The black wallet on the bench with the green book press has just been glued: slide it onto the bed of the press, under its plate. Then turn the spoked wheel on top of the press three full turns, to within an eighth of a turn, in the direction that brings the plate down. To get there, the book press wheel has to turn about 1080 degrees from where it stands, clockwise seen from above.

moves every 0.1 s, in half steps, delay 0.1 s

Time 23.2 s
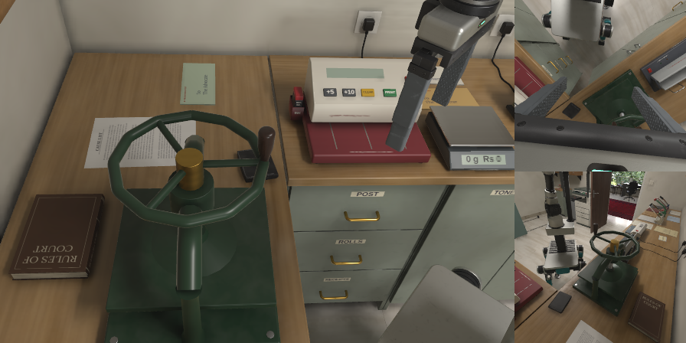C546 R561600378500600500435500424128e643555362

hold
R493512508501506503500
R483530521501514509500
R468558544503528516500
R456584567502542524500
R446604586504554529500
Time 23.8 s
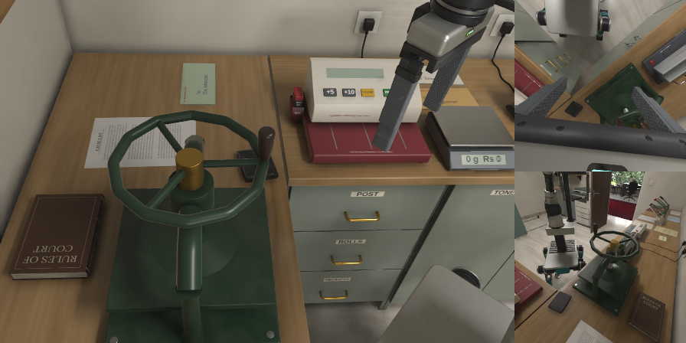C546 R557607384493600502426496433128e645555362

R441616604504562536500
R441620617505566538500
R444618624503570542500
R450614633501570543500
R455610637500572545500
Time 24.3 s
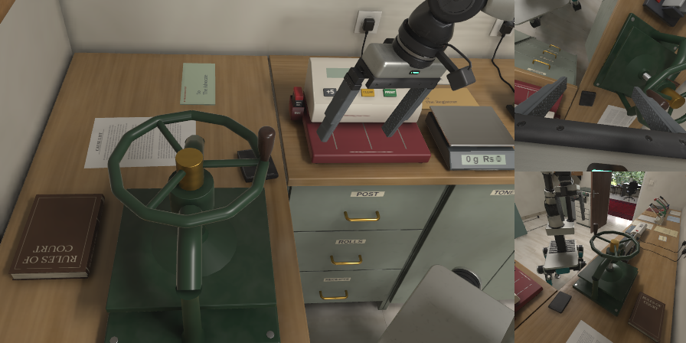C546 R545631406471595511407475472128e646555364

R461608641499574547500
R468604646498574546500
R478602650495574547500
R486598655494576549500
R495596654492576550500
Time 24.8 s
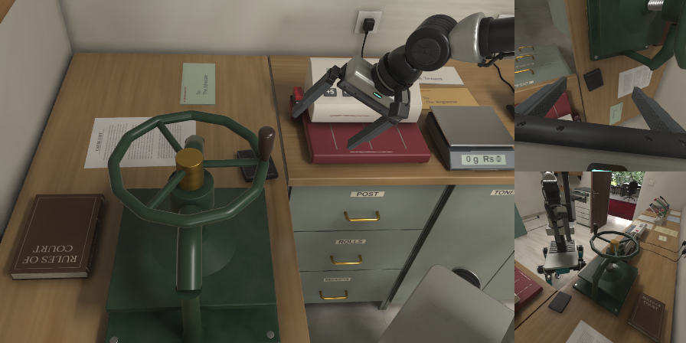C546 R539652435453583529418447519128e639557369

R503596655489576551500
R514594651485574550500
R522592645484572547500
R525592631479566545500
R516600615472556545500e515566664
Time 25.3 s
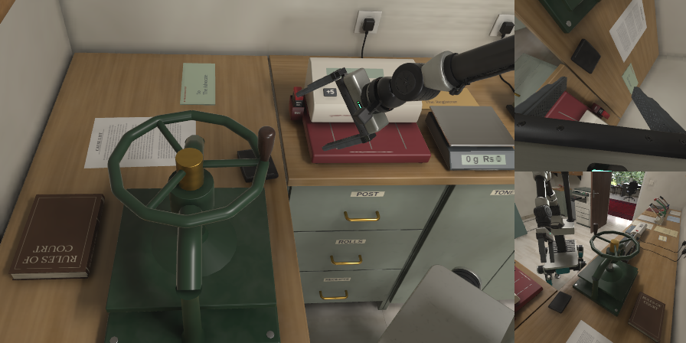C546 R541671464446570547459430558128e630564388

R501608599464546549500e535586684
R474614569455530551500
R450614543443514553500
R430602514433498552500
R424584492427488547500
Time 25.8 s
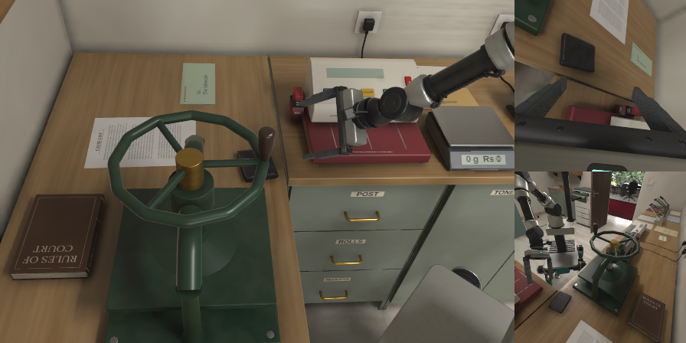C546 R536695477434566536494447585128e641587427

R427560485424486537500
R437544487423490529500
R449528498433496519500
R461516507444500511500
R474506507466502506500
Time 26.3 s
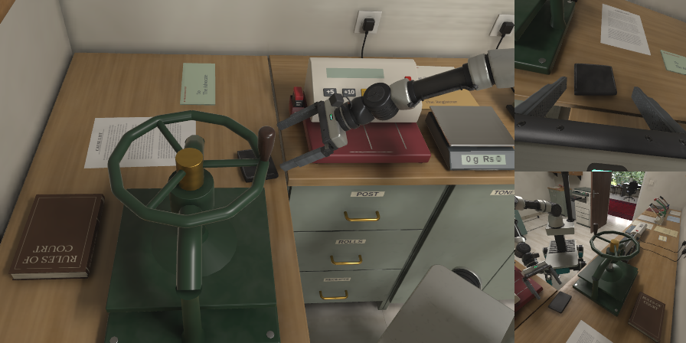C546 R524705476421561501496492600128e650617445

R485502505482502502500
hold
hold
hold
hold
R490514498
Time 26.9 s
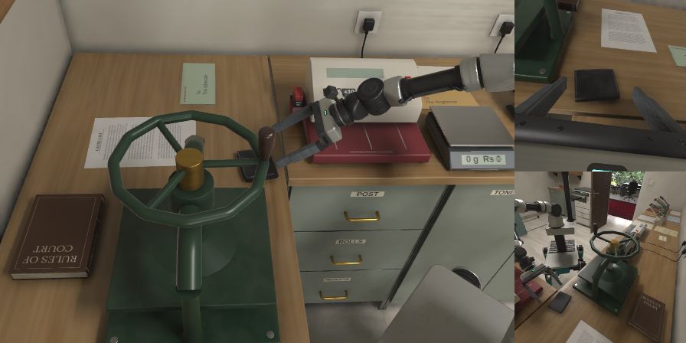C546 R522705476420560497497500600128e648619445

R478528496
R466546494
R460552493
R460552493
R463550495
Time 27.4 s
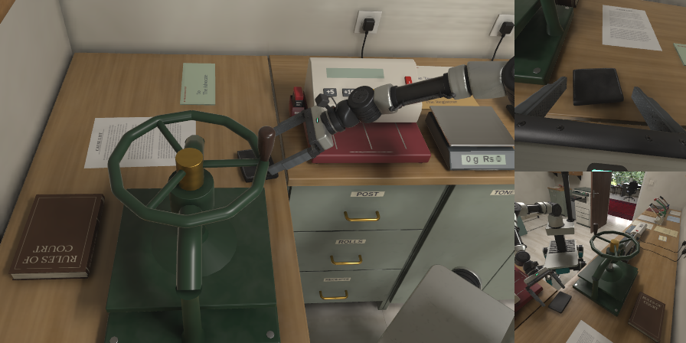C546 R516713475420560497496500600128e642626446

R472542496
R481534499
R487522499
hold
hold
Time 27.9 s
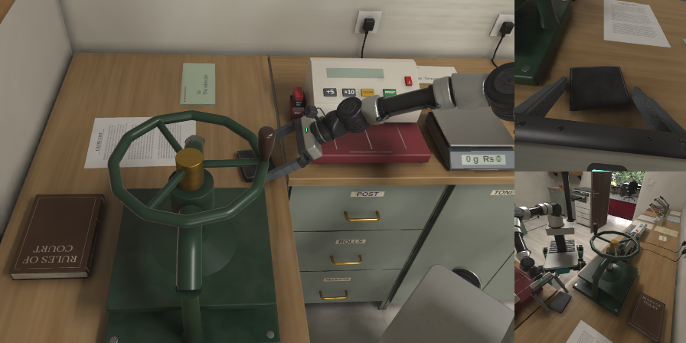C546 R512719475420560497496500600128e637632446

R500500500500500500468
hold
hold
hold
hold
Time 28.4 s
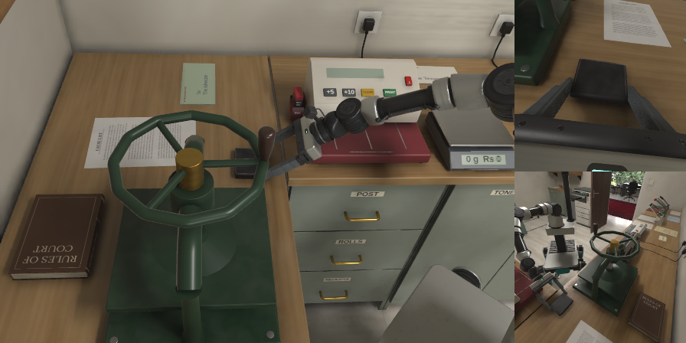C546 R511719475420560497496500600105e637632446

hold
R509480488
R521458474
R540434455
R561424440499500502500
R582424431499498504500
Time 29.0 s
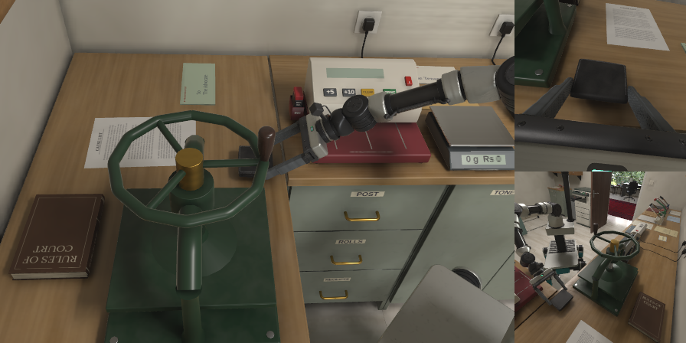C546 R517711469420560498497500600105e644622445

R597432424499496504500
R602444412499496504500
R598458400499496504500
R579478382498496506500
R558496370
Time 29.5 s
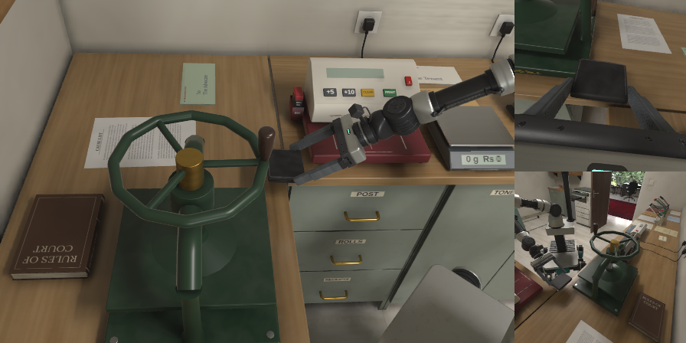C546 R536700451419558497496500600105e666611443

R532516358498496506500
R512526355500496504500e511534511
R499534356500496504500e485544516
R490536362499496504500e463548518
R491534381
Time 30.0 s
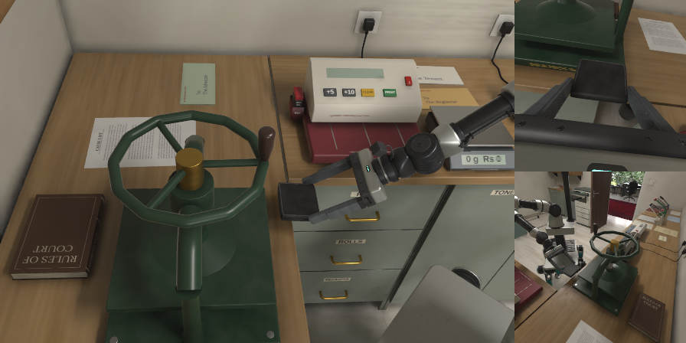C546 R539705423417555495494500600105e669618445

R492526407
R496516443499498502500
R499508470
hold
hold
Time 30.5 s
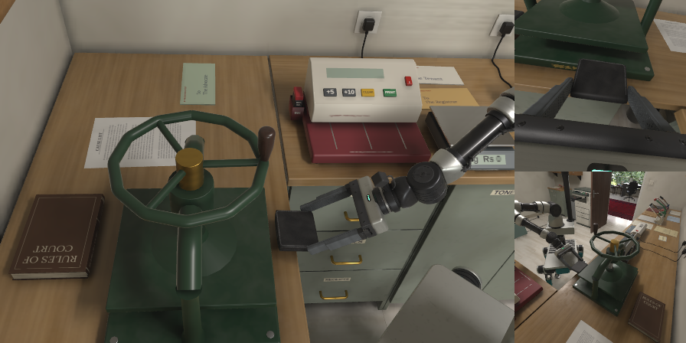C546 R538709410416554494493500600105e665623447

hold
hold
R480502490
R457502477
R431504461
R417504454
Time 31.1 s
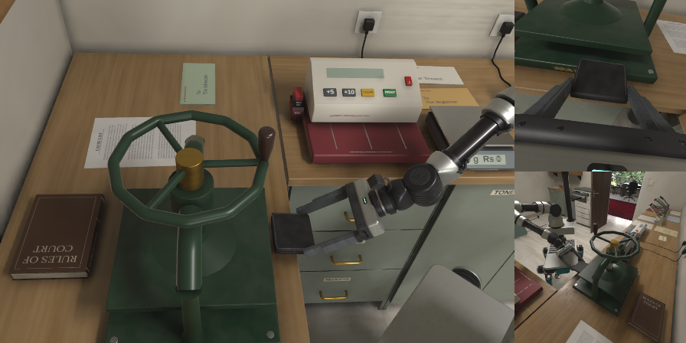C546 R532709408416554493492500600105e658624447

R410504449
R408504448
R414506450
R423508456
R435506469
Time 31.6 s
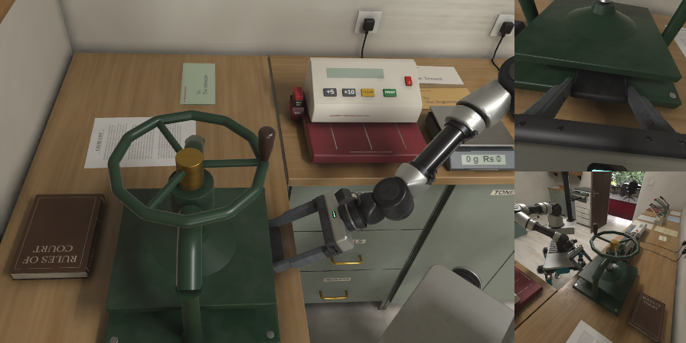C546 R515711398416554494493500600105e637627445

R449504483500498500518
R466502494
hold
hold
hold
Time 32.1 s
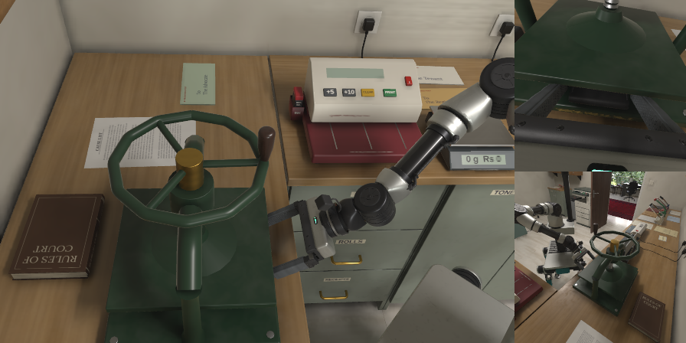C546 R508711395416555493492500600123e630628443

hold
R523500502501500509500
R544500504499500519500
R558498505498500529500
R555496506495502535500
R540496502497500537500
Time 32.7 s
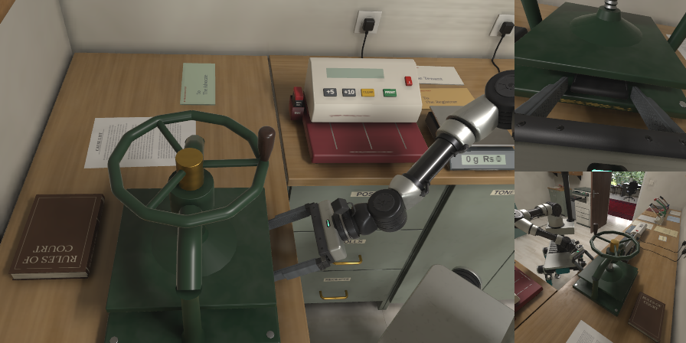C546 R515712396410544492492500600123e644643448

R525494501497500537500e598654496
R511496500498500527500e566612491
Re535564492
hold
R500500500499500502460
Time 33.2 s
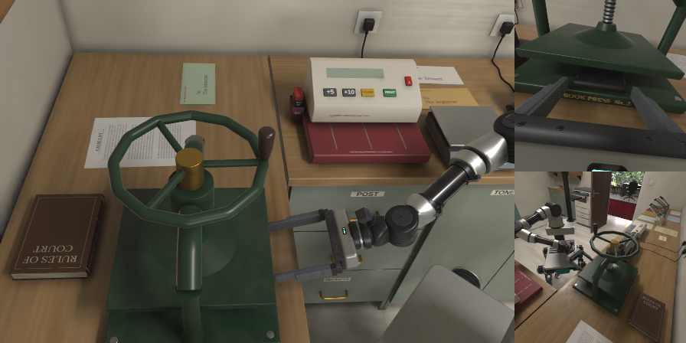C546 R518711396404528492492500600123e657663447

R500500500499500502460
R500500500500500500460
R500500500500500500467
hold
hold
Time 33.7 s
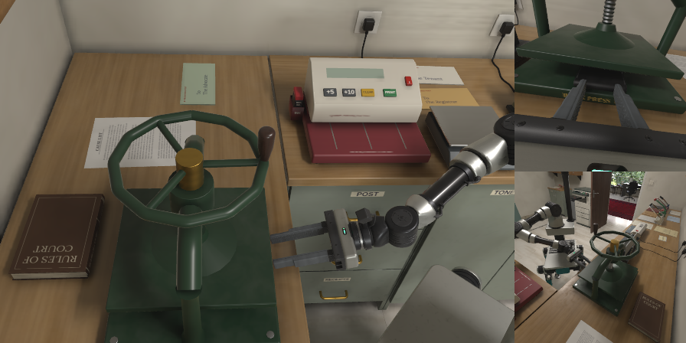C546 R518711396404528492492500600054e657664447

R496500500
R475500499499500504500
R448500495500500506500
R424502492498500510500
R409502491498500510500
R402502493499500513500e422542475
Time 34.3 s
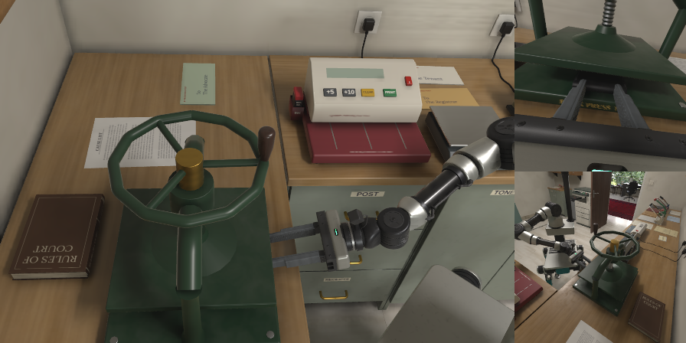C546 R510711396403524492492500600054e650670445

R403500491499500513500e416524474
R409500491500500511500e417510477
R427498494498502510500e431500480
R475498499e465480497
R526496504e508470512
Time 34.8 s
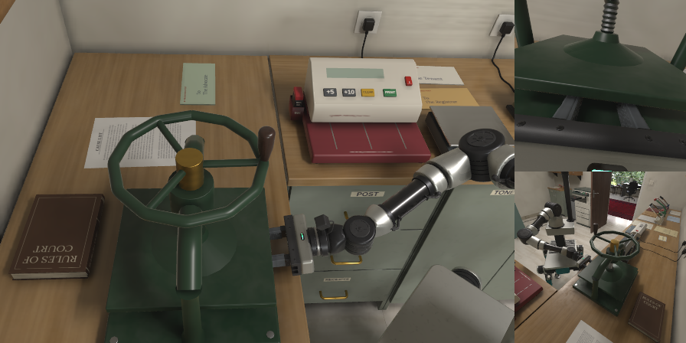C546 R492711394402517492492500600054e635672441

R574494507
R603492509
R619490509
R621490509
R612492508
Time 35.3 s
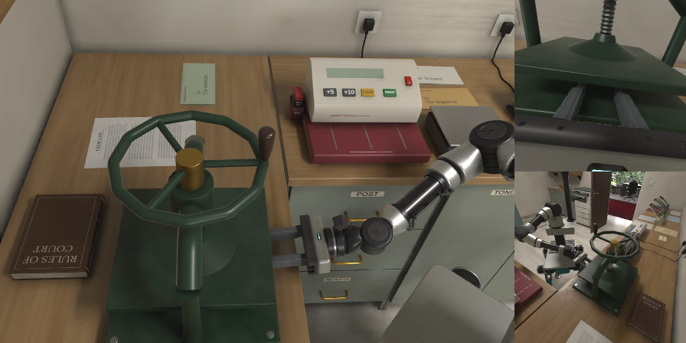C546 R508710396402516493493500600054e651668446

R593494508
R562496504
hold
hold
hold
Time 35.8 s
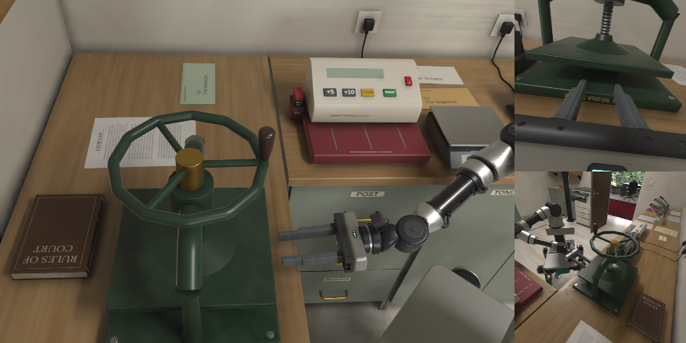C546 R523709397402516493493500600054e663667446

hold
hold
R500468500501500498500e489458511
R498432499e480416518
R496392499501502496500e473374522
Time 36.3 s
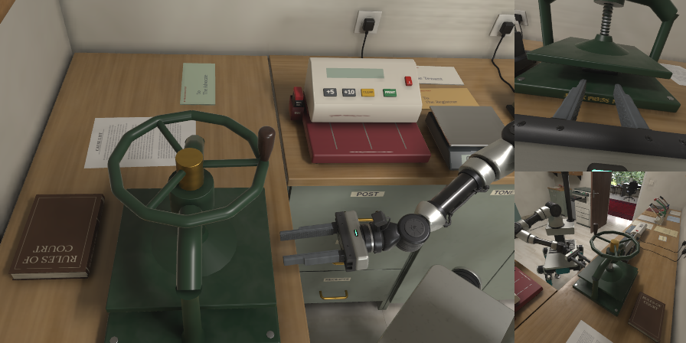C546 R523705397402516493493500600054e662663448

R496370499500502494500
R495358496500504494500
R495354496500504494500
R496352494500504494500
R498352495500504494500e501318464
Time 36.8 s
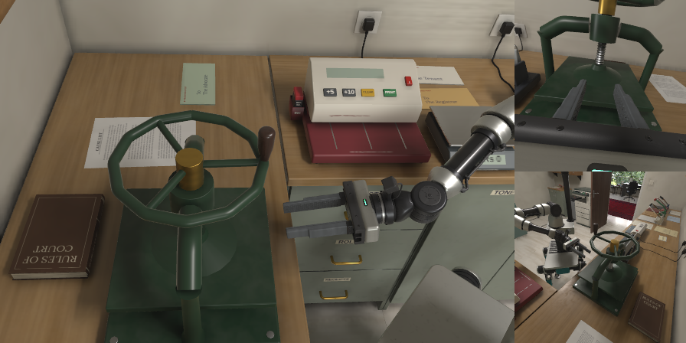C546 R522677397402520495495501600054e658630448

R498352495500504494500
R498352495502504494500
R495352496502504494500
R491354495500504494495
R479362494
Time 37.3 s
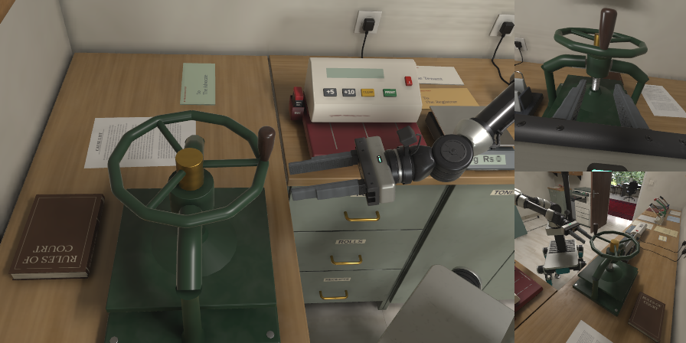C546 R522647396403525498498500600054e662595435

R464374493500502496500e507380402
R442402495
R424432497
R420460497
R428478498
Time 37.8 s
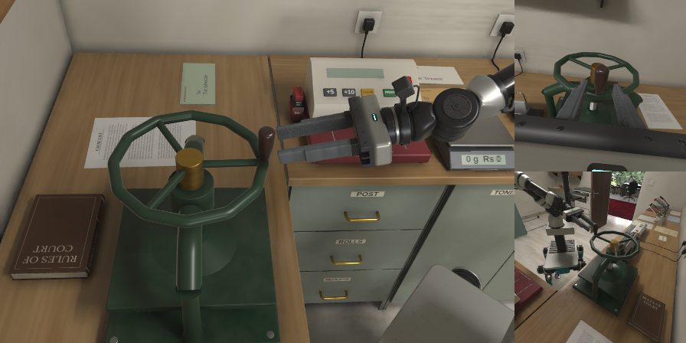C546 R510628395404527499499500600049e658578421

R454488498
R477494500
hold
R499500502500502500479
hold
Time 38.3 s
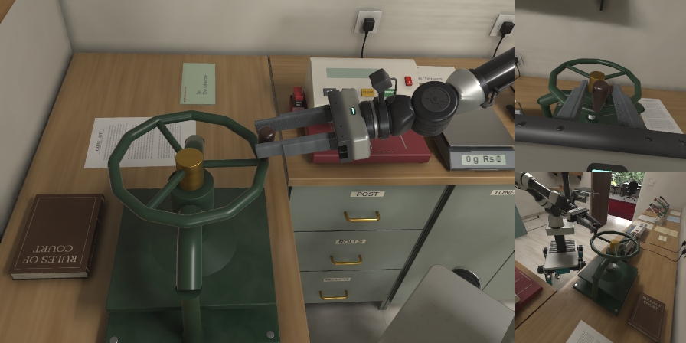C546 R505627395404527499499500600035e652577420

R500500500
R499500502500500500497
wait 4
R501500468500494500500
R499500435500488500500
R483500391500480500500
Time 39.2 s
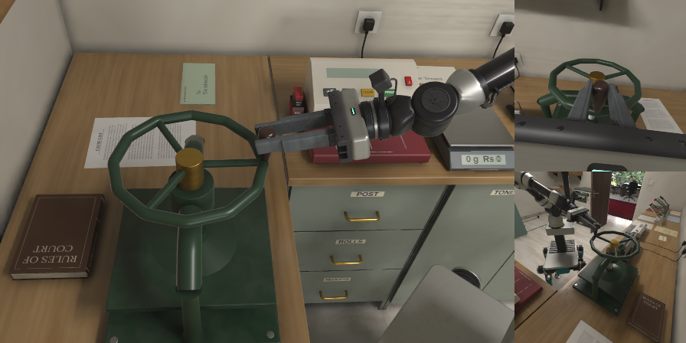C546 R505627394404527499499500600030e652577419

R462500364501474498508
R433502361501474498500
R411502372500474500500
R392502391500480500500e379514463
R378500409500484500500
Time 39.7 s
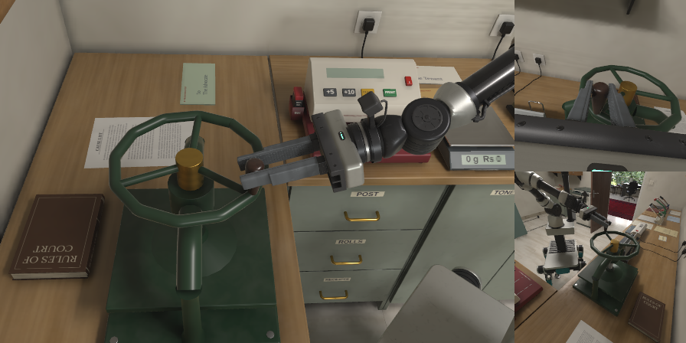C546 R494627370405528484483500599030e635578416

R364500429
R358500451500494500500
R354500474
R352500495
R352500519499502502500
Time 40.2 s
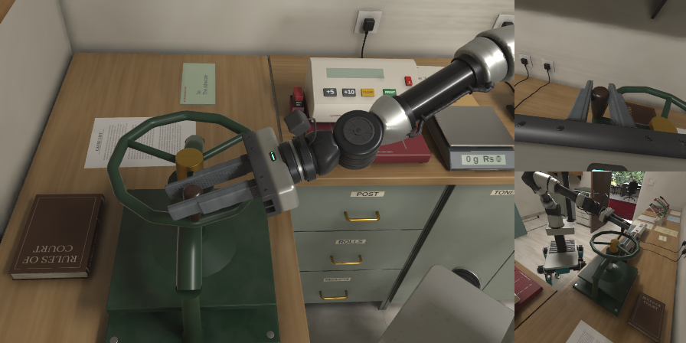C546 R467627358407528477477500597029e610583403

R357502540499506502500
R365502562501510503500
R374502583502512501500
R389500601502514501500
R409498617502516501500
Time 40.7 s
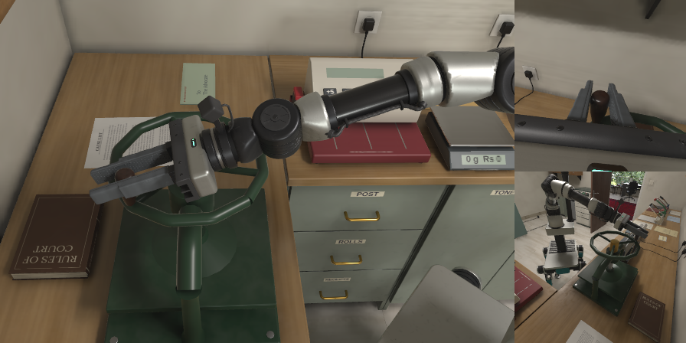C546 R440627369406528482481501598030e592593388

R434496629501518503500
R460496641501518503500
R493498649500520500500
R524498652500520500500
R555498654500520500500
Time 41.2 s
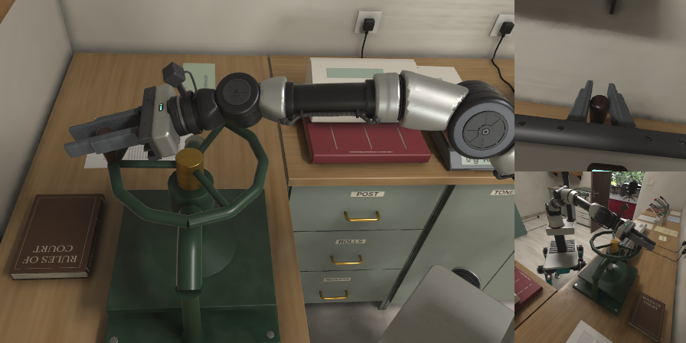C546 R430627394404528493493500600029e585602386

R579498641500518500500
R603500623500516500500
R620500601500514500500
R632500576500512500500
R641498551500510500500e637452601
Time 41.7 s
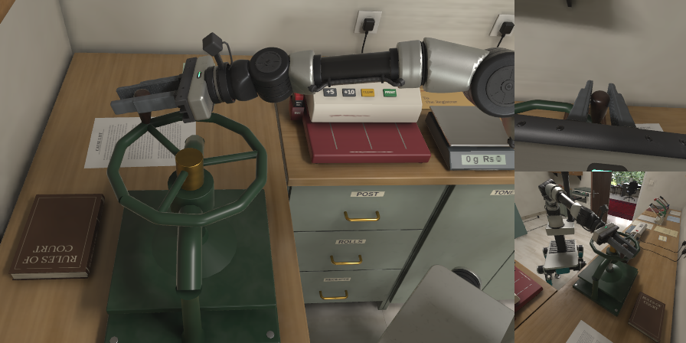C546 R447627420404527506506500600030e604592406

R646498526500508500500e641456585
R649496501e642458566
R648496477500502500500e638464552
R645496456e632466535
R638496435501496498500e623466521
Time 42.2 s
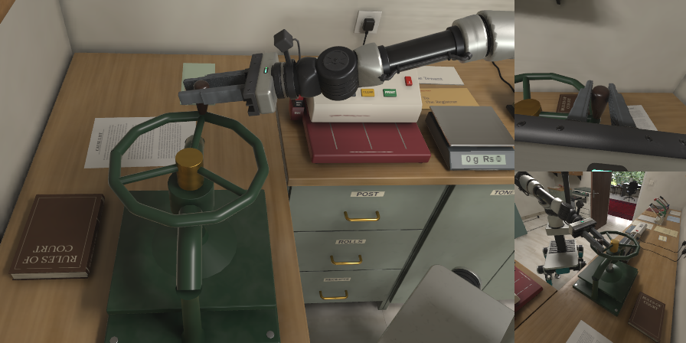C546 R476627425404527511512501599029e632584420

R628498416501492498500e612468508
R614498398501486498500
R598498383500484500500
R576500368500480500500
R553500355498476499500
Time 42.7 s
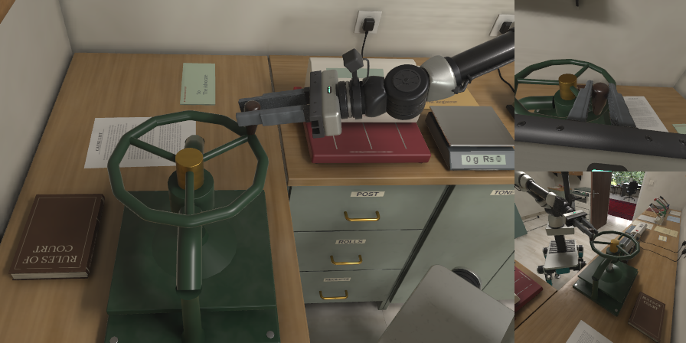C546 R500627407404527507507500600029e651578421

R517500348498470499500
R487500343498468499500
R450502349500470500500
R427502359500474500500
R401502377500476500500e381510470
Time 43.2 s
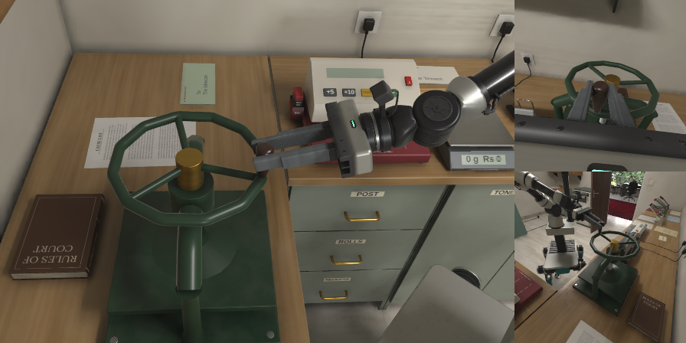C546 R501627379404527490489500599030e643579419

R386502395498480499500e377512458
R374500416500486500500e374516450
R366500436500492500500
R357500459500494500500
R352500478
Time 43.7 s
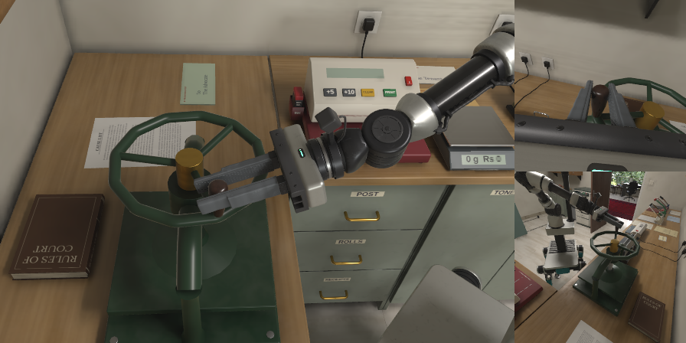C546 R478627360406528479478500597030e618582409

R350502501500500500500
R352502523500504500500
R358502547500506500500
R366502567499510502500
R379500587501512503500
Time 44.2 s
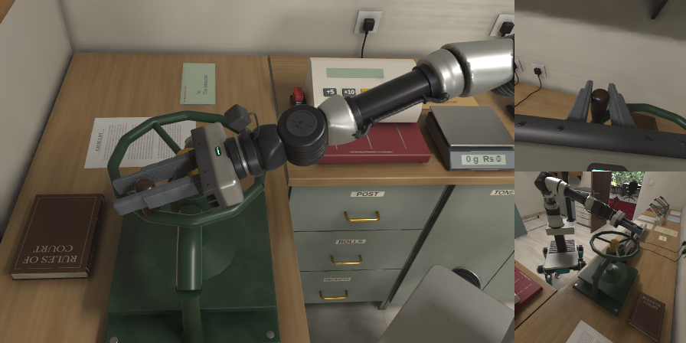C546 R448627363407528478478501597029e597589393

R394498605501516503500
R415498622502516501500
R440498631502518501500
R469498627502518501500
R493496615499514502500
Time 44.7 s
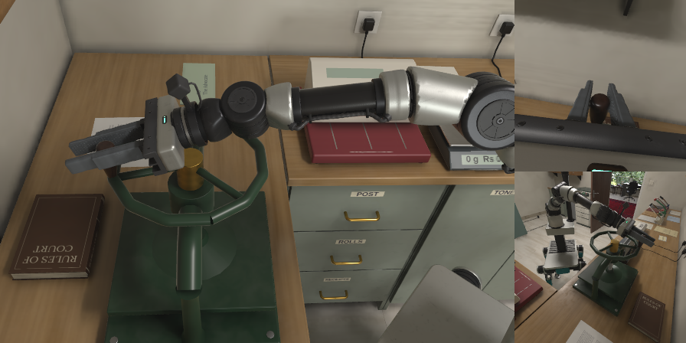C546 R430627384405528489488500599029e585601383

R505498583
R507498550
R505498521500502500500
hold
hold
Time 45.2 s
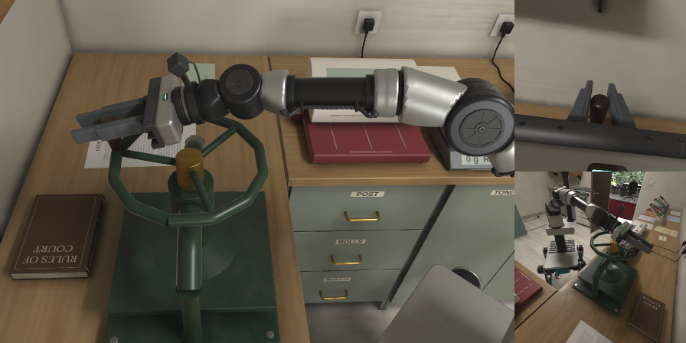C546 R430627396404527493493500600029e585602386

hold
R511498534500504500500
R524498567500508500500
R547498601500512500500
R571500619500516500500
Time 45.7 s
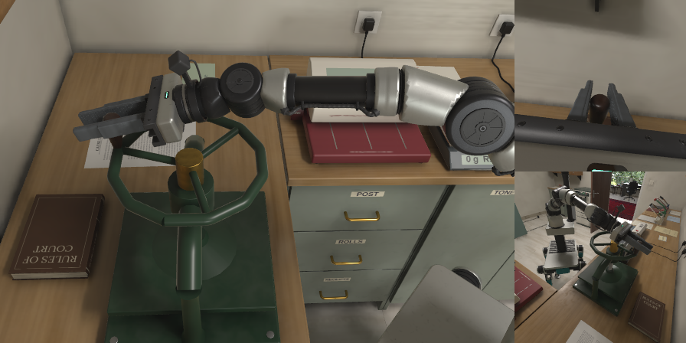C546 R432627402404528496496500600030e587600389

R594500615500516500500
R612500600500514500500
R627500576500512500500
R638498554500510500500e635458607
R645498529500508500500e641462592
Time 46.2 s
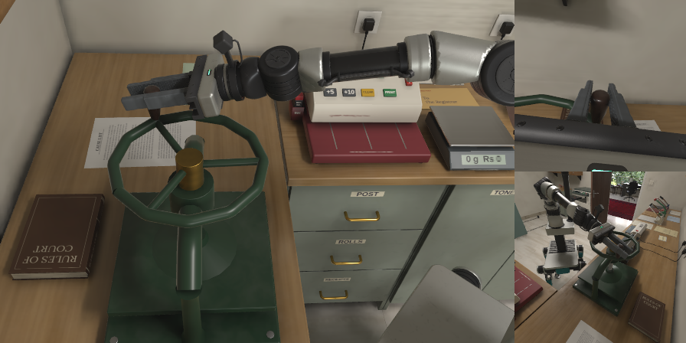C546 R451627423404527507507500600029e608591410

R647496507500506500500e641464573
R648494483e638466559
R643494462e631468543
R636496440e622470527
R627496424501494498500e614472515
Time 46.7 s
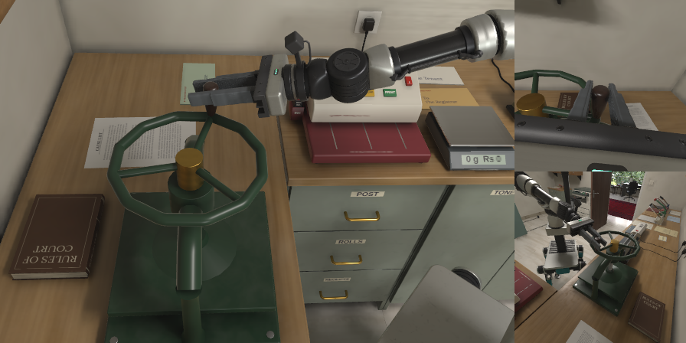C546 R480627424404527512512500599030e636584422

R617498405501490498500e600476506
R603498391500484500500e585478500
R583500376500480500500e563482496
R562500363500476500500e539488493
R533500352498474499500e505492493
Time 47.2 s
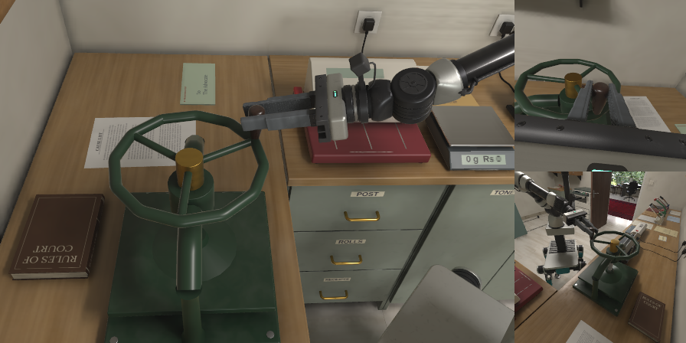C546 R502627404404527505505500600029e652580422

R502500347498472499500e473498492
R467500349498470499500
R441502358501474498500
R415500367500474500500
R397502388500480500500
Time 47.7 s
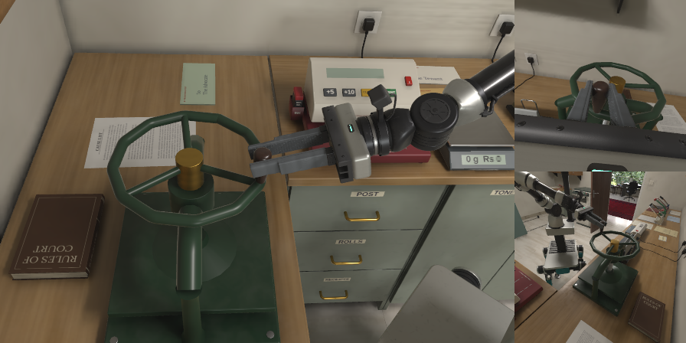C546 R499627376405527488487500599030e640580419

R381502408500484500500
R371502423500486500500
R360502445500490500500
R357500465
R355500488
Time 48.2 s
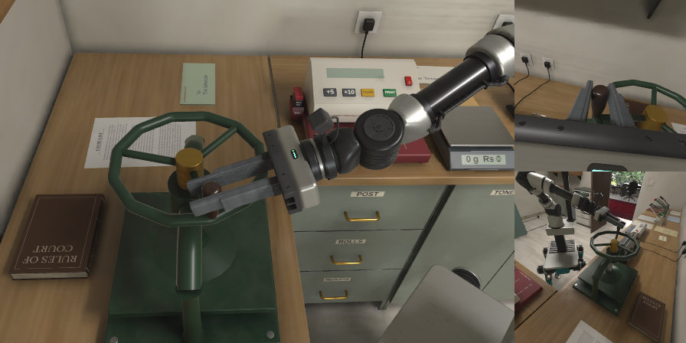C546 R475627359406528478477500597030e616584409

R353502509
R358502532500506500500
R361502550499506502500
R372500571499512502500
R383498588499512502500
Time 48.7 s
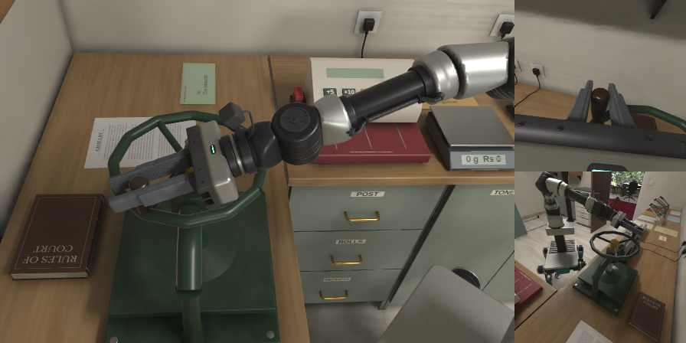C546 R447627364406528480479500598029e596590393

R399498607502514501500
R420496621502516501500
R447494634502518501500
R477494641501518503500
R509494647501518503500
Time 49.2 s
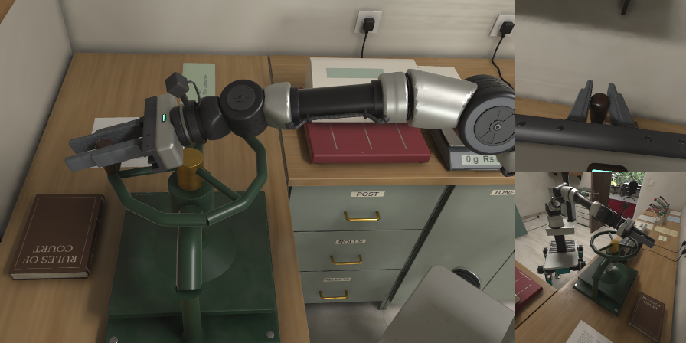C546 R430627386405528490489500599030e585601382

R536496653500518500500
R566498647500520500500
R587498631500518500500
R607500613500516500500
R622500589498512499500
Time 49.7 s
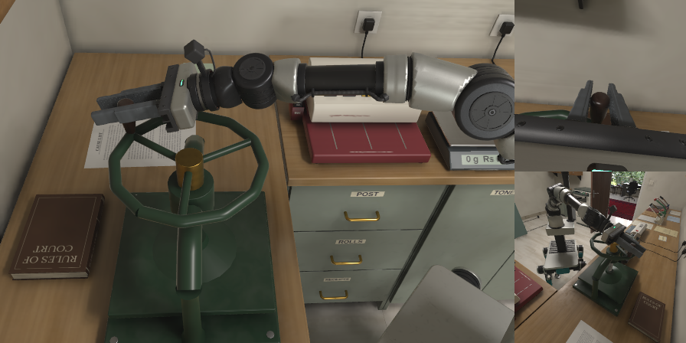C546 R439627414404527502502500600030e595595397

R633500566499512497500
R641498540501510498500e642466611
R646496517e644470595
R648494494502502501500e642474577
R644494469499500502500e637474556
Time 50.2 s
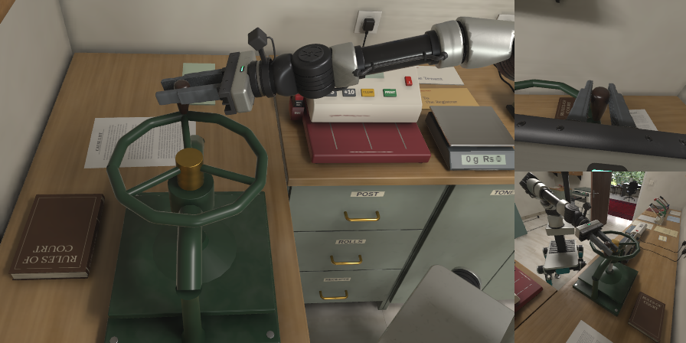C546 R466628426405528510511500599029e623588419

R641494451e627474537
R631496430500496500500e617474523
R622496414500492500500e607474511
R607498397500486500500e590478504
R593498385500482500500e573482500
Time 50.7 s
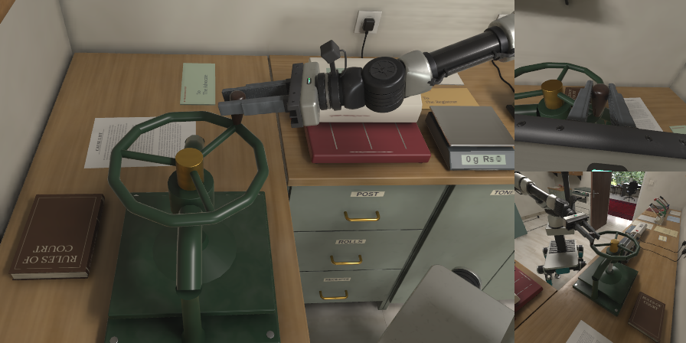C546 R493627416404527510510500599029e646583425

R567500386501482498500e546486496
R544500395499482497500e524490494
R522500425e508496495
Re503500499
Re500500500
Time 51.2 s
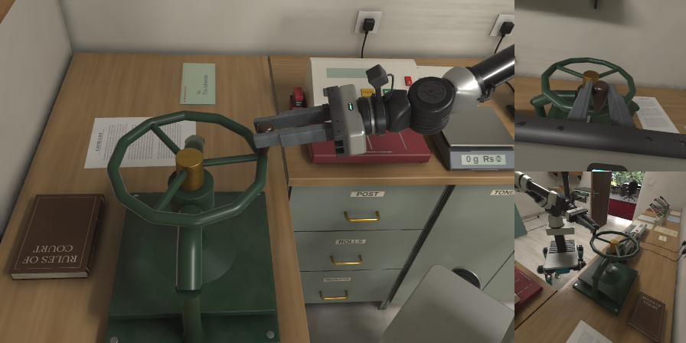C546 R504627397404528501501500600029e652581424

hold
hold
R499500497499498502500
hold
hold
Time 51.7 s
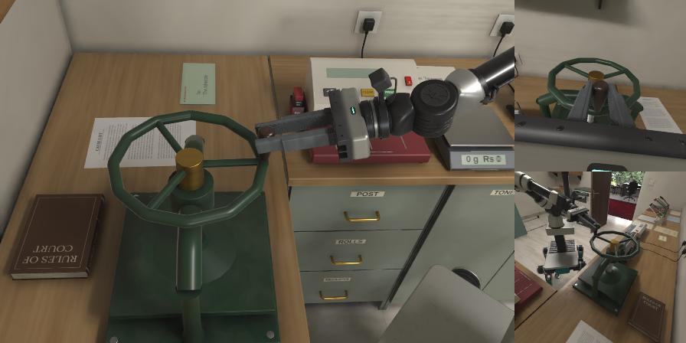C546 R505627395404528500500500600029e652582424

hold
hold
R499500497500498500528
hold
hold
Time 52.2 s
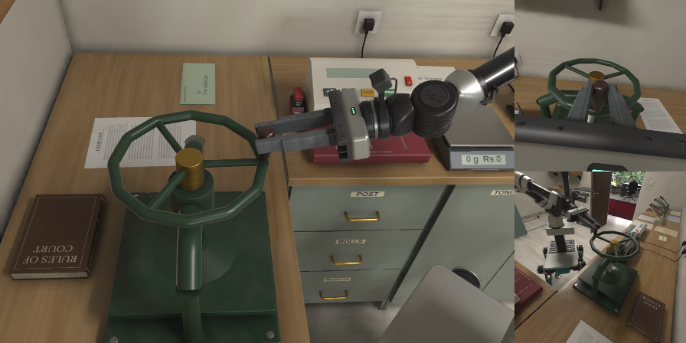C546 R505627395404527499499500600053e652582425

hold
R514496503
R538484502
R568470502
R592458501
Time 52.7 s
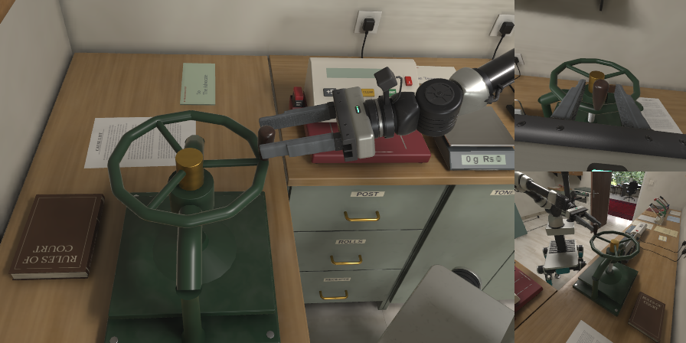C546 R509625395404527499499500600057e658580423

R600456501
R596458500
R575468499
hold
hold
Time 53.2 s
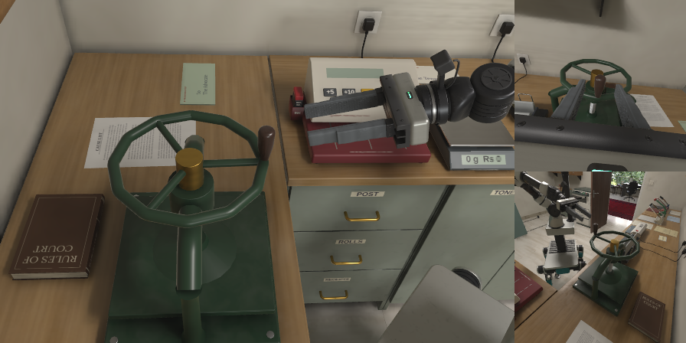C546 R526617395404527499499500600057e678575415

R504498500
hold
hold
hold
hold
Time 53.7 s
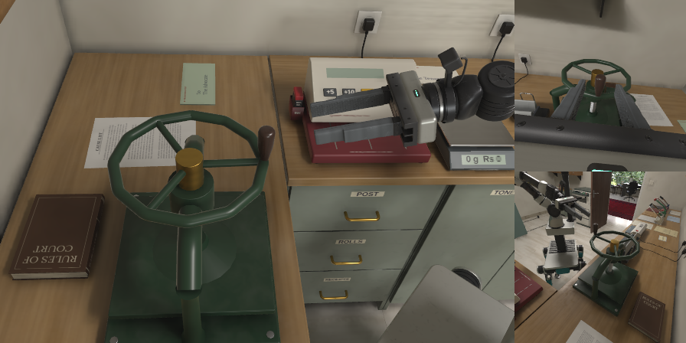C546 R527617395404527499499500600057e679575415

hold
hold
hold
hold
hold
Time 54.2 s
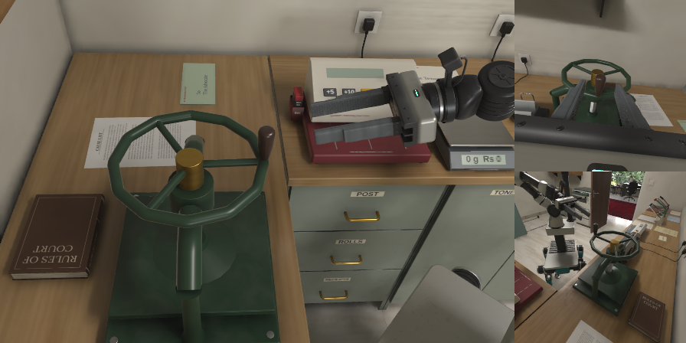C546 R527617395404527499499500600057e679575415

done
